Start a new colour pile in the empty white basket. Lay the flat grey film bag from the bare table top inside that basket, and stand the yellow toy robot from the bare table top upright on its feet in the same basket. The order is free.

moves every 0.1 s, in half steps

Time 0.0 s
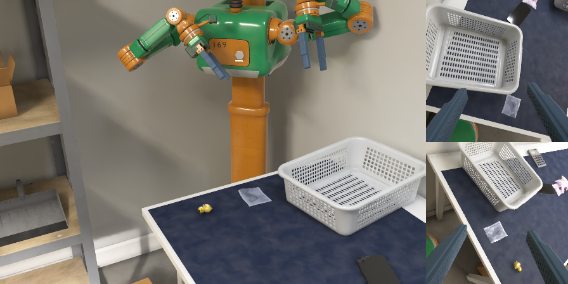C526 R506628618559571461482465408080e432618648 L569617598511587452435469430080e607589635

R499500503 L499500503
hold
L498502501501500502500
L498506497502498503500
L498512494504496507500
L496518490505496511500
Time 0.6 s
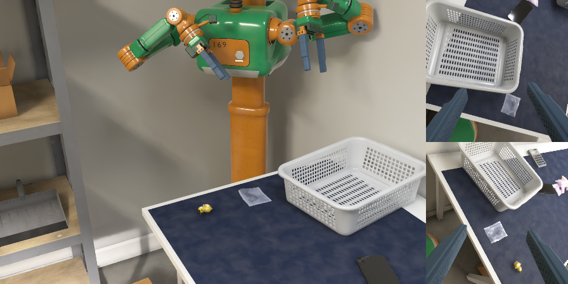C526 R506628618559571462482465408080e432618648 L569619597509588454437469428080e607591634

L497524488506496513500
L495530484509494514500
L491538482511494514500
L487544480510496515500
Re502500499 L482550478510496515500e498540489
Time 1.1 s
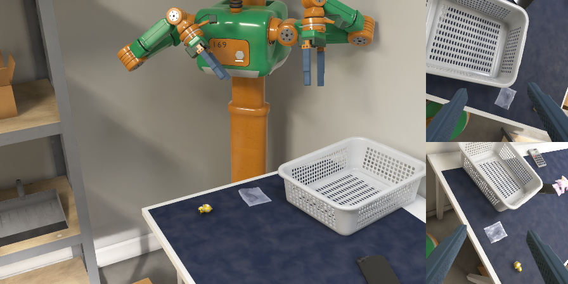C526 R506628618559571462482465408080e432618648 L567629592498593462445468423080e608600632

L474556478512498516500e493542481
L464566478514502515500e486550474
L461570480514506510500e484550475
L453572482511510507500
L444572486510514505500e474540469
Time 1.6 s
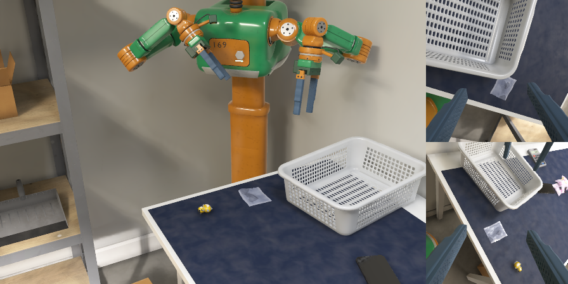C526 R506628618559571461482465408080e432618648 L559645586487596474447472420080e604612626

L438572492510516501500e469534465
L437574497508520497500e460534464
L436572500503524493500e459530465
L436568503499528491500e457522466
L440562507497530488500e455516467
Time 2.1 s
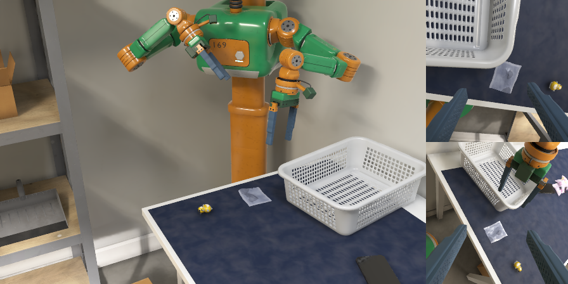C526 R506628618559571461482465408080e432618648 L542666585486598485431479430080e593621616

L446558508496532486500e454510468
L455552507492534484500e456506471
L461546506489534483500e458502475
L469540503488532484500e462498477
L478534500486530485500e467494481
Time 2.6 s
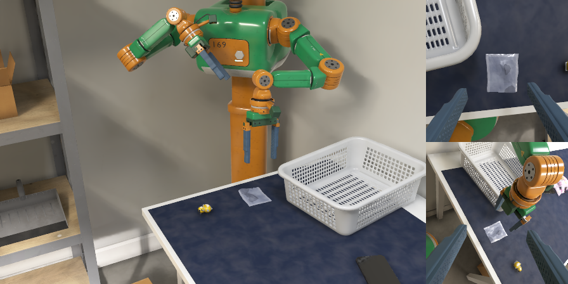C526 R506628618559571461482465408080e432618648 L529682586497598481409489459080e580623608

L483526496486528485500e468492483
L488520496489524486500e470494486
L492516495490522488500e476494489
L494512494491518489500e480494491
L495508496493512493500e487496494
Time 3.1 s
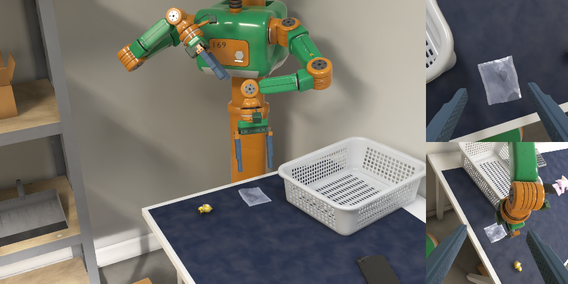C526 R506628618559571462482465408080e432618648 L525688584504595470402499481080e573621604

L500504500495506496500e493496497
hold
L499500503
hold
hold
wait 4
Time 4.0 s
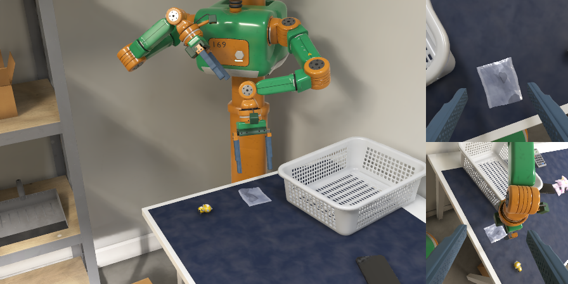C526 R506628618559571462482465408080e432618648 L525689584505595468401500484080e572621604

L502498503
hold
hold
L499522498500502500460
L497542495500502500460
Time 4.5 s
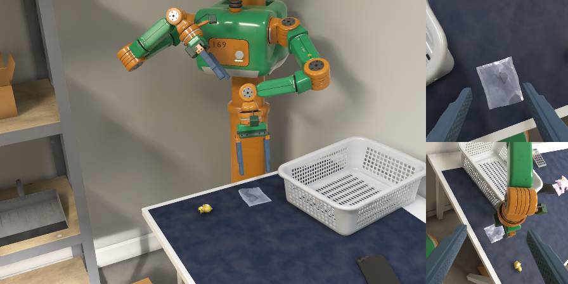C526 R506628618559571462482465408080e432618648 L525692584505595468401500485057e572622604

L497550495500500500467
L497552495
L498548497
L498540501
L499534503
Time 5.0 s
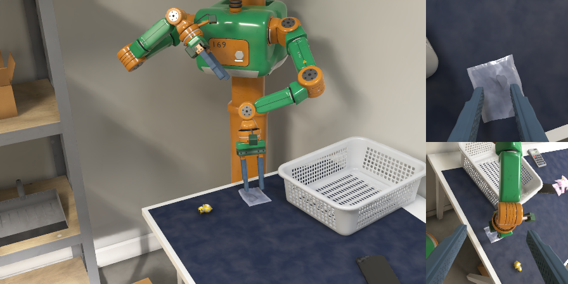C526 R506628618559571462482465408080e432618648 L524705583505595469401500485035e568628606

L501526502
L501514502
hold
hold
hold
L500502500
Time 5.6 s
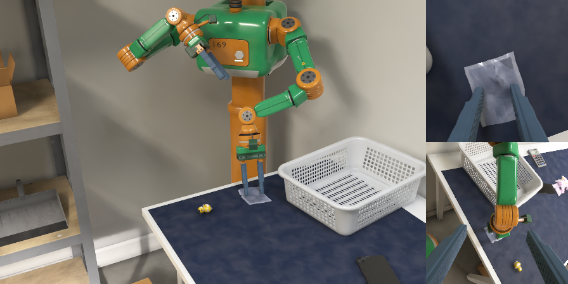C526 R506628618559571462482465408080e432618648 L524708583505595468401500485035e568630607

L498506501
L497510502
L498510501
L499500503
hold
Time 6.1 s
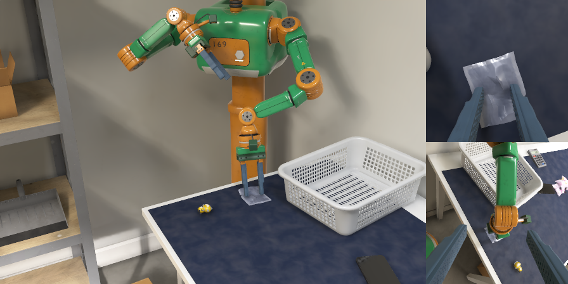C526 R506628618559571462482465408080e432618648 L524708583505595468401500485035e567630607

hold
hold
hold
hold
L498504501
L498506501
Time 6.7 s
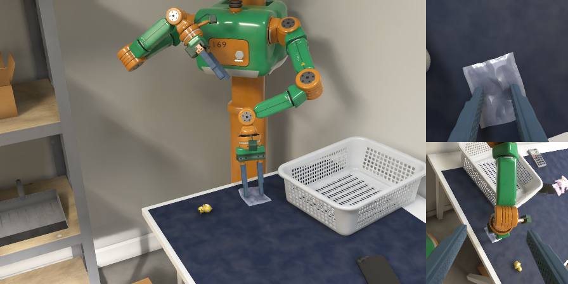C526 R506628618559571461482465408080e432618648 L524708583505595468401500485035e567630607

hold
L498508501
hold
hold
hold
L500508500500500500490
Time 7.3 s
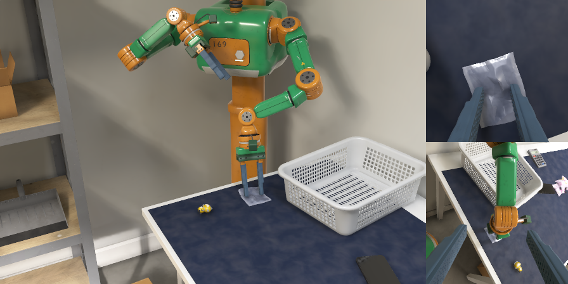C526 R506628619559571462482465408080e432618648 L524708583505595468401500485035e567630607

L500510500500500500490
L501510502501500497490
L501510502502500499490
L503508501500500500490
L504506502500500500490
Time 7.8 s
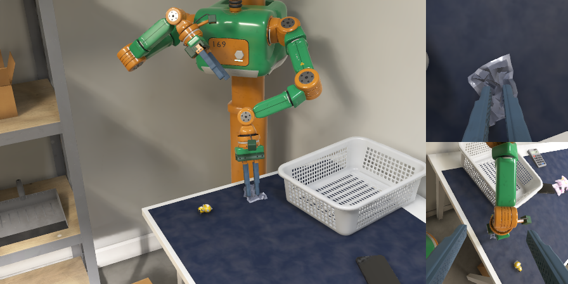C526 R506628619559571461482465408080e432618648 L523708583505594468401500485015e567630607

L504506502502500499493
L503506501502500499494
L503506501500500500495
hold
hold
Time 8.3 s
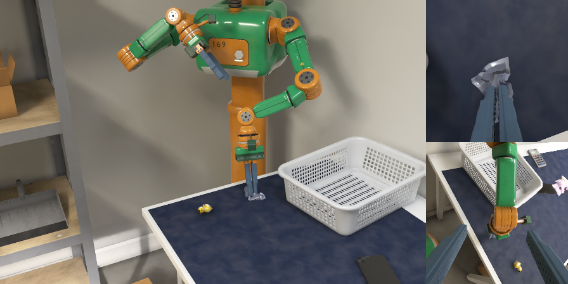C526 R506628619559571461482465408080e432618648 L523708583504594468401499485004e567630607

hold
hold
L506482501502500499490
L507454500
L507430500
L506414501
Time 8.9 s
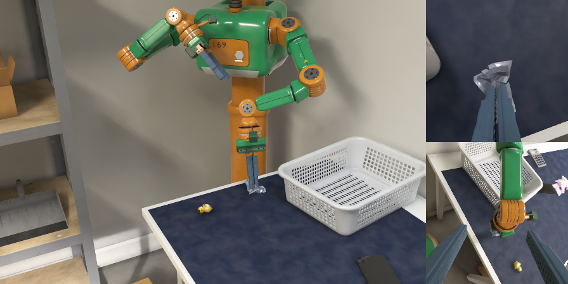C526 R506628618559571462482465408080e432618648 L524699582504595468401500485002e570626606

L506404501500498500500
L512398500
L520396494499496498500
L532400491e528444496
L550410485
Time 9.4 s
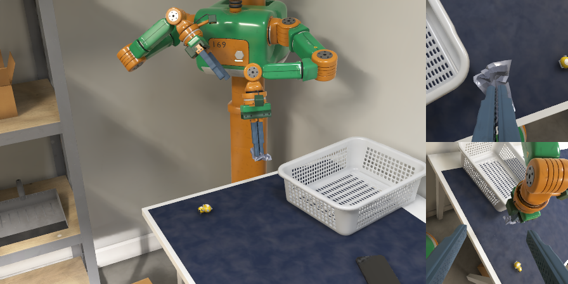C526 R506628618559571462482465408080e432618648 L528675581505594468401499483002e577613604

L565422480500498500500
L582442476500496500500
L596464472
L601482469498496497500
L601500469498496497500
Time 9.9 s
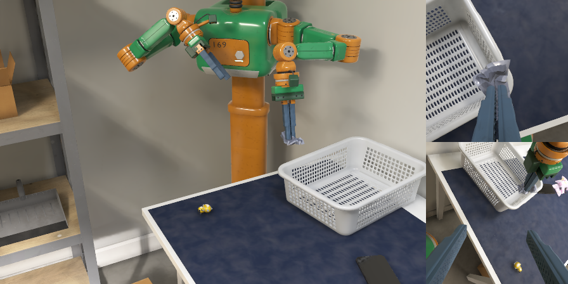C526 R506628618559571462482465408080e432618648 L552659573505595468402499481002e595606614

L598522468498496497500
L592540470
L579562476498496497500
L564578481
L545590485496498498500
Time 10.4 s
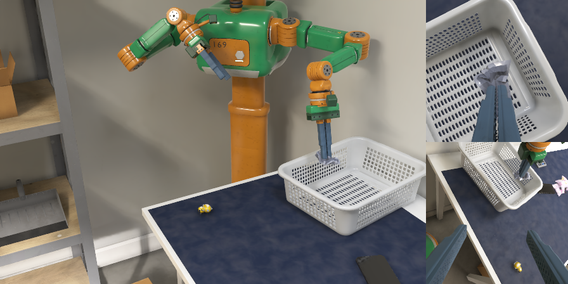C526 R506628618559571462482465408080e432618648 L573670566507595468402500479002e603607623

L530594491496496498500
L518592495
L512586500
L507574500
L506562501e480522484
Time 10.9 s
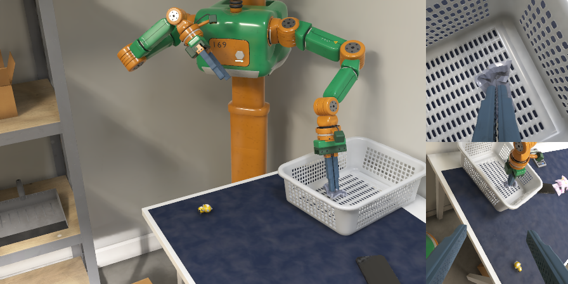C526 R506628618559571462482465408080e432618648 L579695564508594468403500477002e599615620

L504550502e481520486
L501538502e485516488
L501520502e491510494
hold
hold
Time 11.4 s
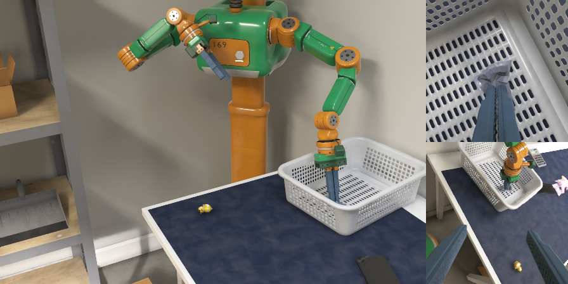C526 R506628618559571462482465408080e432618648 L580706564508594468403500477002e596618618

hold
hold
hold
L497498502
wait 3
L498500501500500500538
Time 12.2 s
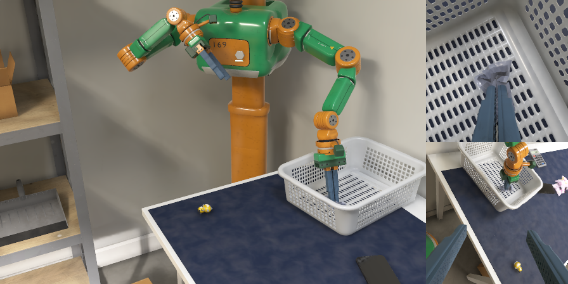C526 R506628618559571462482465408080e432618648 L580706564508594468403500477002e596618618

hold
hold
L499498503
hold
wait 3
L499476503499500498516
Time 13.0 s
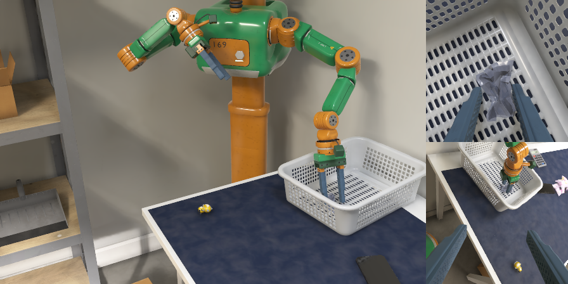C526 R506628618559571462482465408080e432618648 L580706564508594468403500477040e596618618

L499452503
L498432504498504501500
L495418503497510502500
L488408503495518503500
L477406501493526504500
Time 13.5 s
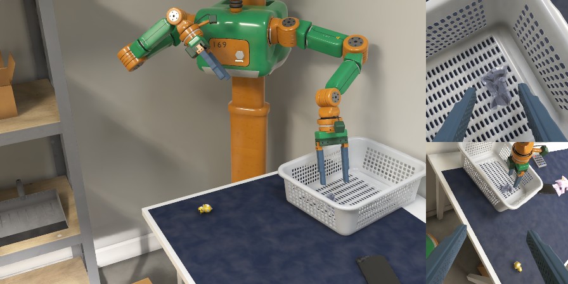C526 R506628618559571462482465408080e432618648 L579689564506593465402499482056e603609624

L458414501492532505500
L439422501490534506500
L423438502489534505500
L410456500489534505500
L403472500490534506500
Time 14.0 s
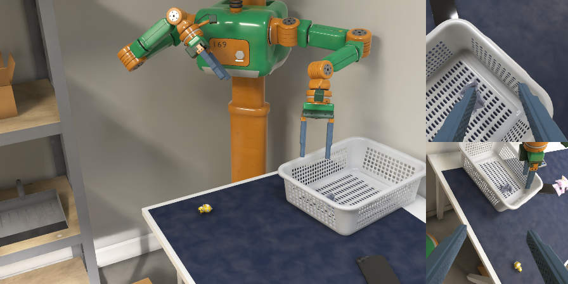C526 R506628618559571462482465408080e432618648 L564668563490590457401495512056e604606625

L398484500490534506500
L396494500490534506500
L396498500490534506500e468508461
L395498503490534506500
L395498503489534505500
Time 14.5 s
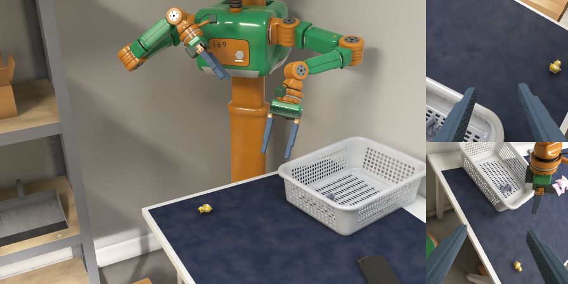C526 R506628618559571462482465408080e432618648 L534665563470584455411493546056e596609615

L398500503490534506500
L398500503488534507500
L397506502488534507500
L398514503490534506500
L402526503490534506500
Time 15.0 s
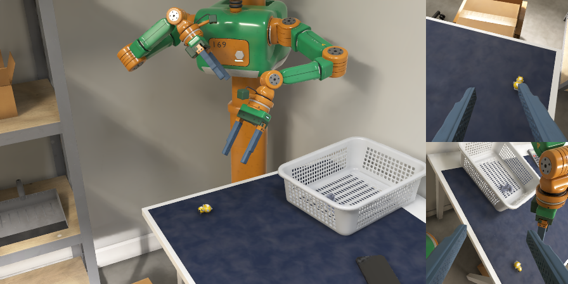C526 R506628618559571461482465408080e432618648 L509666563453578459428494570056e582614606

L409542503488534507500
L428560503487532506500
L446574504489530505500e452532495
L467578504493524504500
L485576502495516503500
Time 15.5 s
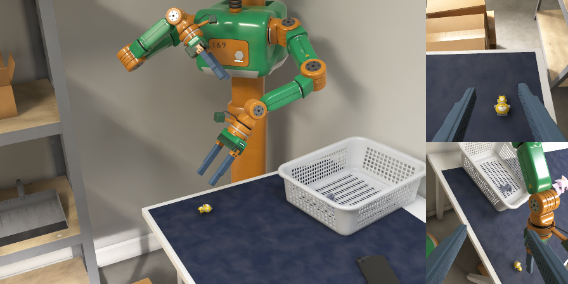C526 R506628618559571461482465408080e432618648 L488684563438572469454499589056e568623604

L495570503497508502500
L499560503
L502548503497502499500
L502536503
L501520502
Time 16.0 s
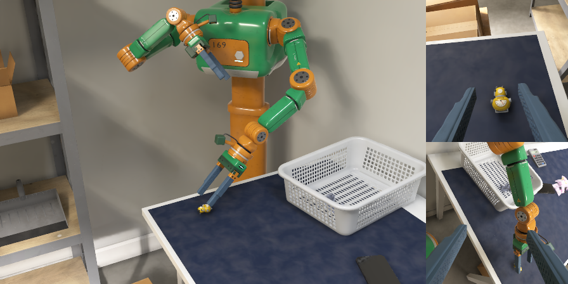C526 R506628618559571462482465408080e432618648 L487699563435570470458500591056e562630606

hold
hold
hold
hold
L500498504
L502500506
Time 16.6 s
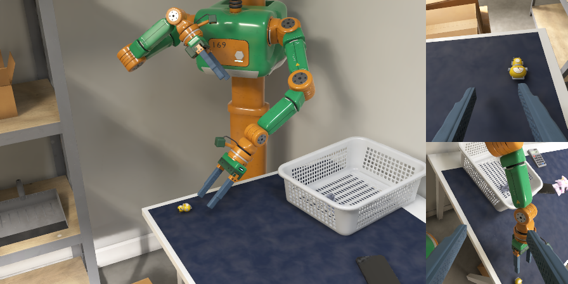C526 R506628618559571462482465408080e432618648 L487700563436570470458500591056e562630606

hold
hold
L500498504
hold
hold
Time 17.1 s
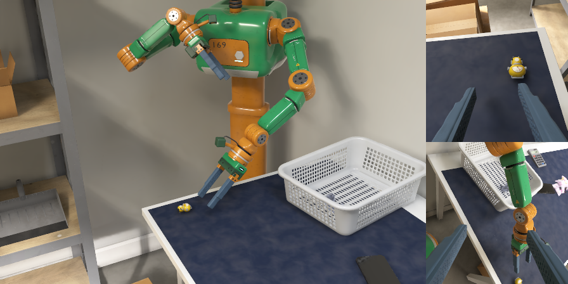C526 R506628618559571462482465408080e432618648 L487700563436570470458500591056e562631606

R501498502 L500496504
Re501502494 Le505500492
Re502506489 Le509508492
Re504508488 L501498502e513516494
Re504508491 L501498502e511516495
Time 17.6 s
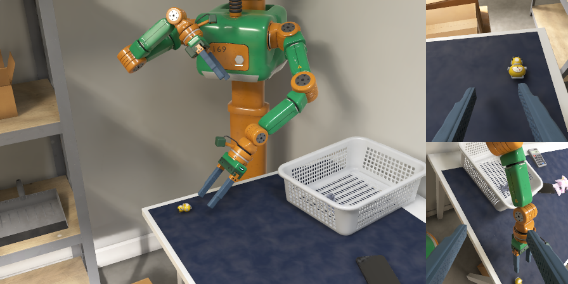C526 R506628618559571462482465408080e433619646 L488700563436571470458500591056e564632605

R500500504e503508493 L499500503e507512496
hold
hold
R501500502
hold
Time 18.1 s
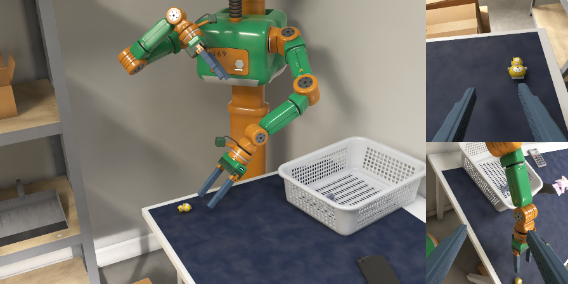C526 R506628618559571461482465408080e433620645 L488700563436570470458500591056e565634604

hold
L479494508500502500500
L457488511500506500500
L446492513500510500500
L445500514500510500500
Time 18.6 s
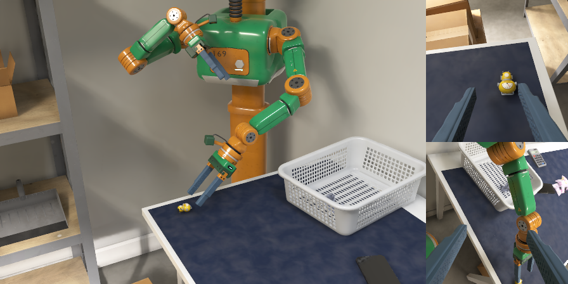C526 R506628618559571461482465408080e433620645 L480699565435571473462500592056e559634604

L454504513500508500500
L467506511500506500500
L482504509
hold
hold
hold
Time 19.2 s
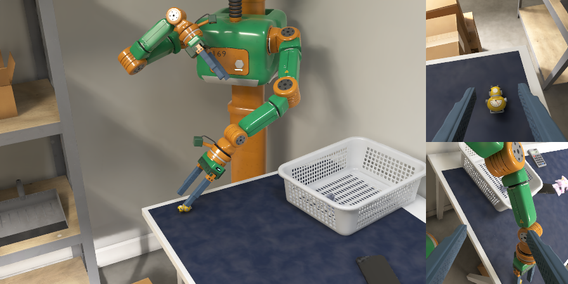C526 R506628618559571461482465408080e433620645 L472700566434571476466500594056e551635605

hold
L501498502
L503498501
hold
hold
hold
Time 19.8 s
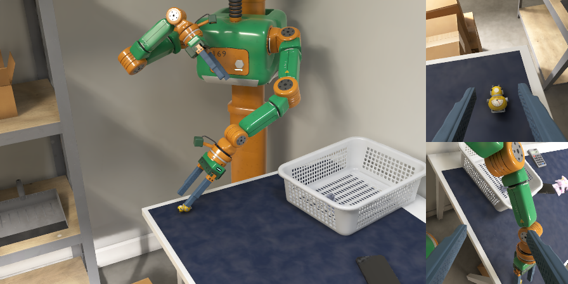C526 R506628618559571461482465408080e433620645 L472700566434571476466500594056e551635605

L501502502500498500500
L503506501500494500500
L503506501500494500500
L502506503
L502508503
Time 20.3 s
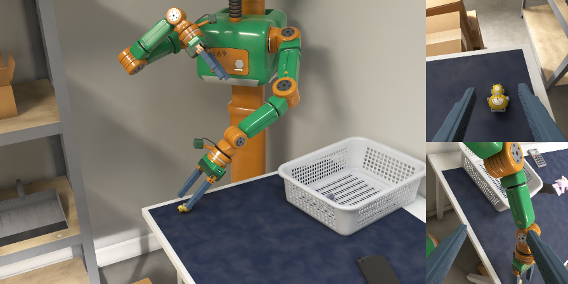C526 R506628618559571461482465408080e433620645 L472702565434571474463500593056e550636605

L502508503
L502508503
L502508503
L500508504
L502508503
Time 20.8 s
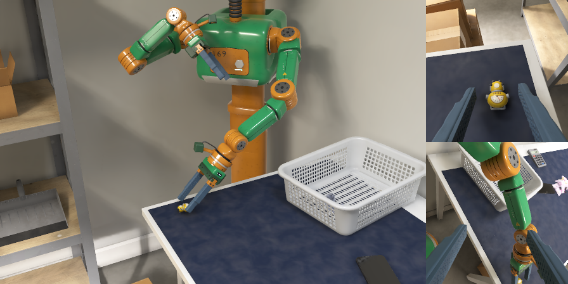C526 R506628618559571461482465408080e433620645 L472704565434571474463500593056e549638607

L502506503
L502506503
L502508503
L500508504
L500508504
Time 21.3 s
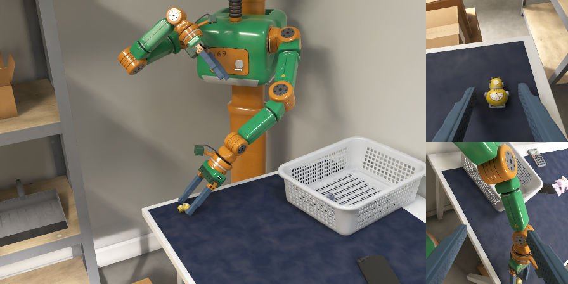C526 R506628618559571461482465408080e433620645 L472707565434571474463500593056e548639608

L502508503
L502508503
L502506503
L502498503
hold
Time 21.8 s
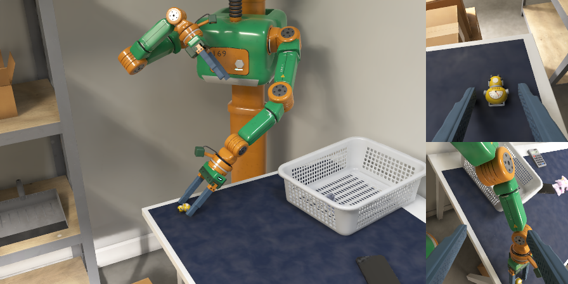C526 R506628618559571461482465408080e433620645 L472708565434571474463500593056e547640609

hold
hold
hold
hold
L502498503500500500472
hold
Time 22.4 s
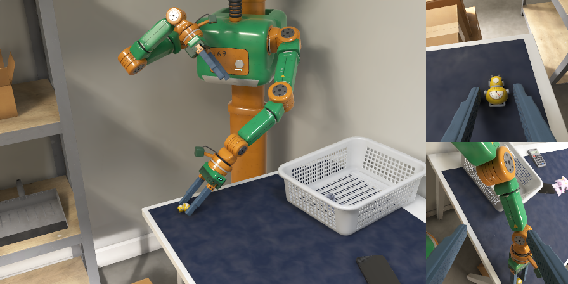C526 R506628618559571461482465408080e433620645 L472708565434571474463500593034e547640609

hold
hold
hold
L499498503500500500494
hold
hold
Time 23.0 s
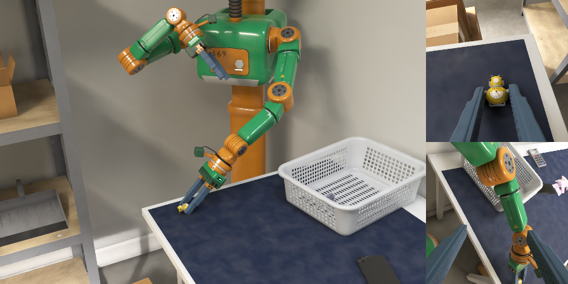C526 R506628618559571461482465408080e433620645 L472708565434571474463500593032e547640609

hold
L511476502
L521452503
L531434504500502496500
L539420506502502492500
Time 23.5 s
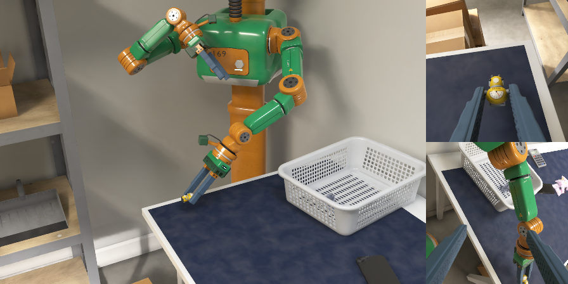C526 R506628618559571462482465408080e433620645 L477697565436573474464501593032e555633604

L546412509504504483500
L553408509506508475500
L563412510507508470500
L574422512507510467500
L586434512508510464500
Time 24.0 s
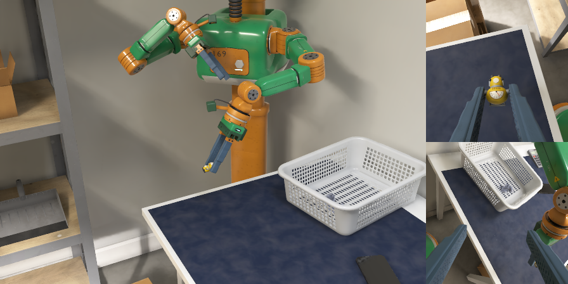C526 R506628618559571462482465408080e433620645 L496674566456588481470506595032e567615600

L595446511507510462500
L602462511507510462500
L608476510507510462500
L611488510507510462500
L612496509509508461500
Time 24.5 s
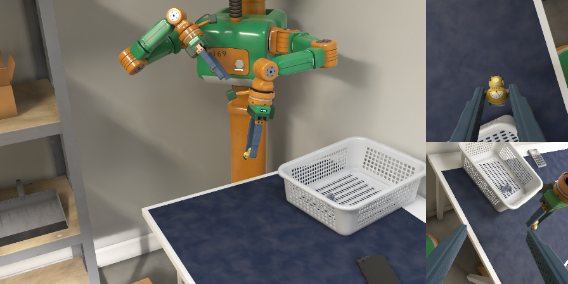C526 R506628618559571462482465408080e433620645 L525667568487598488481509598032e575606602

L612500509509508461500
L612500509507510462500
L612500509506508461500e518488510
L612500509506508461500e515486509
L612502509506508461500e518496510
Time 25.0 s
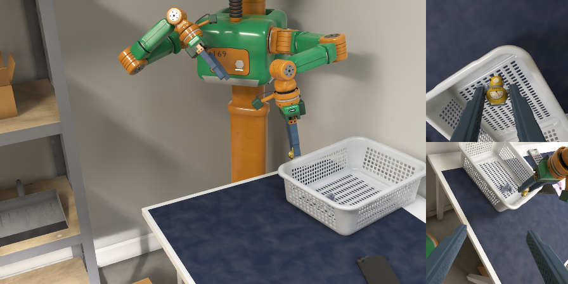C526 R506628618559571462482465408080e433620645 L556667569521598493491509599032e582603606

L612508509506508461500
L611518508509508461500
L610528509509508461500
L602540508506508461500
L597552507504510462500
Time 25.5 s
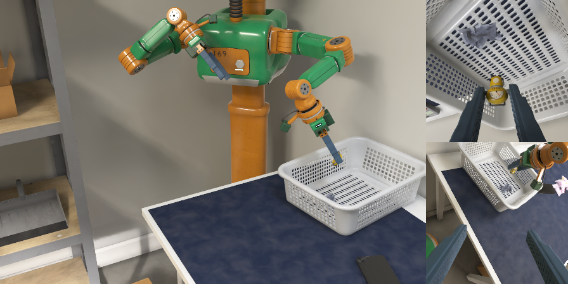C526 R506628618559571461482465408080e433620645 L586675570553585496501504600032e587607608

L584562506505508466500
L571568504503506472500
L560568505503506479500
L546564506501506487500
L535556504
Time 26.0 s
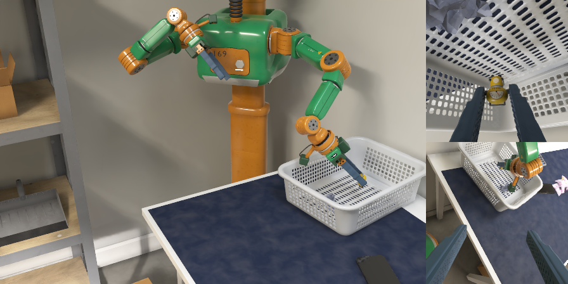C526 R506628618559571461482465408080e433620645 L602692571569573495507500600032e585617607

L528548503499502498500
L519538504
L514528503500500500500
L507514503
hold
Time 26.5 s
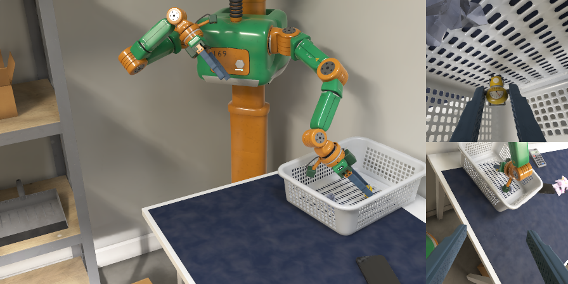C526 R506628618559571461482465408080e433620645 L608702571569572495507500600032e583622607

L499498503
hold
hold
L499502503
L499506503
L499508503
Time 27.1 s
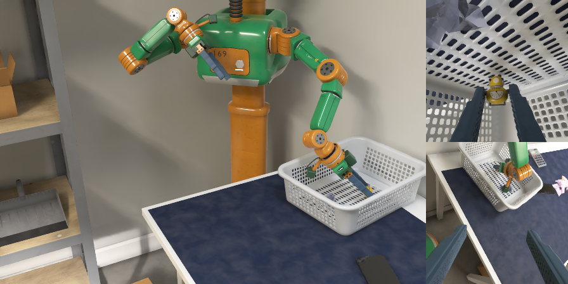C526 R506628618559571461482465408080e433620645 L608703571569572495507500600032e583623607

L497508502
L497506502
L499506503
L499508503
L499498503
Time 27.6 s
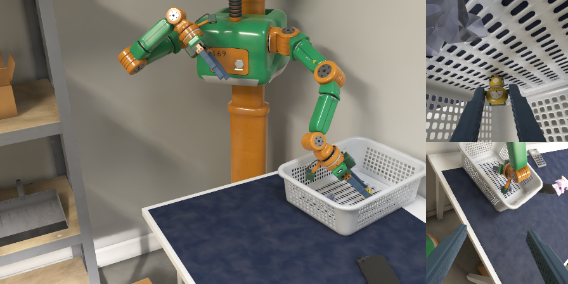C526 R506628619559571461482465408080e433620645 L607704571570572495507500600032e581624606

hold
hold
hold
hold
hold
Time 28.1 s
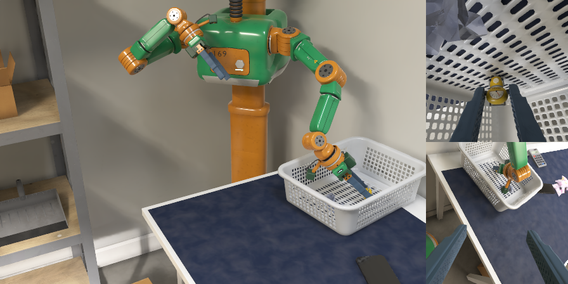C526 R506628618559571462482465408080e433620645 L607704571569572495507500600032e582624607

L499498503500500500526
hold
hold
hold
L499492503
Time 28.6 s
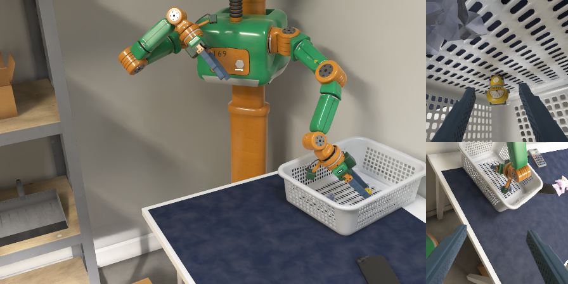C526 R506628618559571462482465408080e433620645 L608704571569572495507500600058e582624607

L497472502
L495450503499500503500
L494432506500500512500
L494418509501500521500
L494412516503500527500
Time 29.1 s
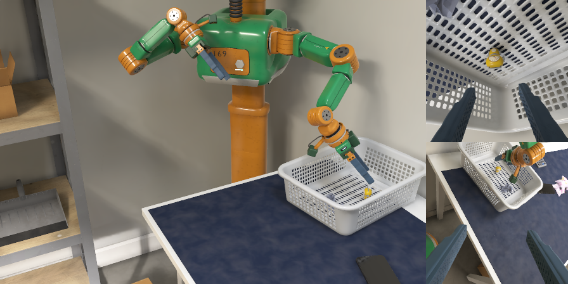C526 R506628618559571462482465408080e433620645 L606687572560580495507501600058e592614611

L491412523502500529500
L485420529502500529500
L481432533503500527500
L480446536504500521500
L480458536504500517500
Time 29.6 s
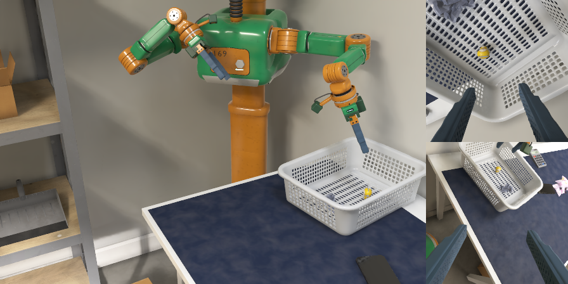C526 R506628618559571462482465408080e433620645 L602668580538592496508501600058e604609625

L482470535502498511500
L485480529502498506500
L491490515
L497498507
L499500503502500499500
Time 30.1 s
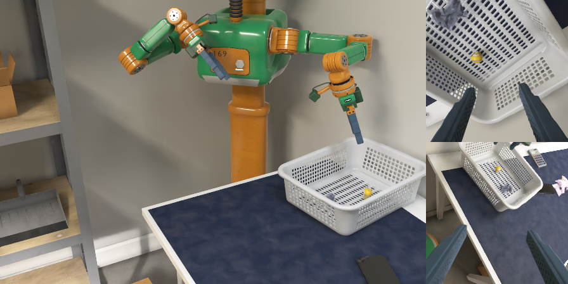C526 R506628618559571462482465408080e433620645 L599664584534594497507501600058e606610629

hold
hold
hold
hold
hold
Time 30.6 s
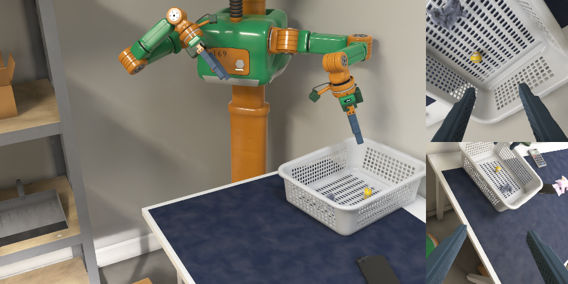C526 R506628618559571461482465408080e433620645 L599664584534594498507500600058e606610629

hold
hold
hold
hold
hold
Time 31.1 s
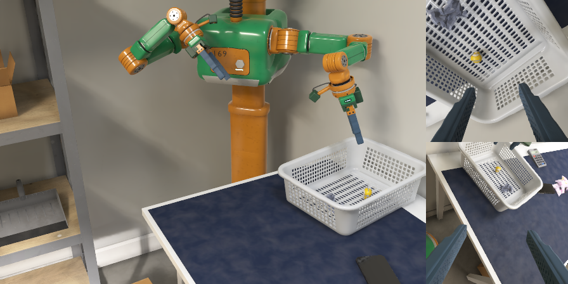C526 R506628618559571461482465408080e433620645 L599664584534594498507500600058e606610629

done
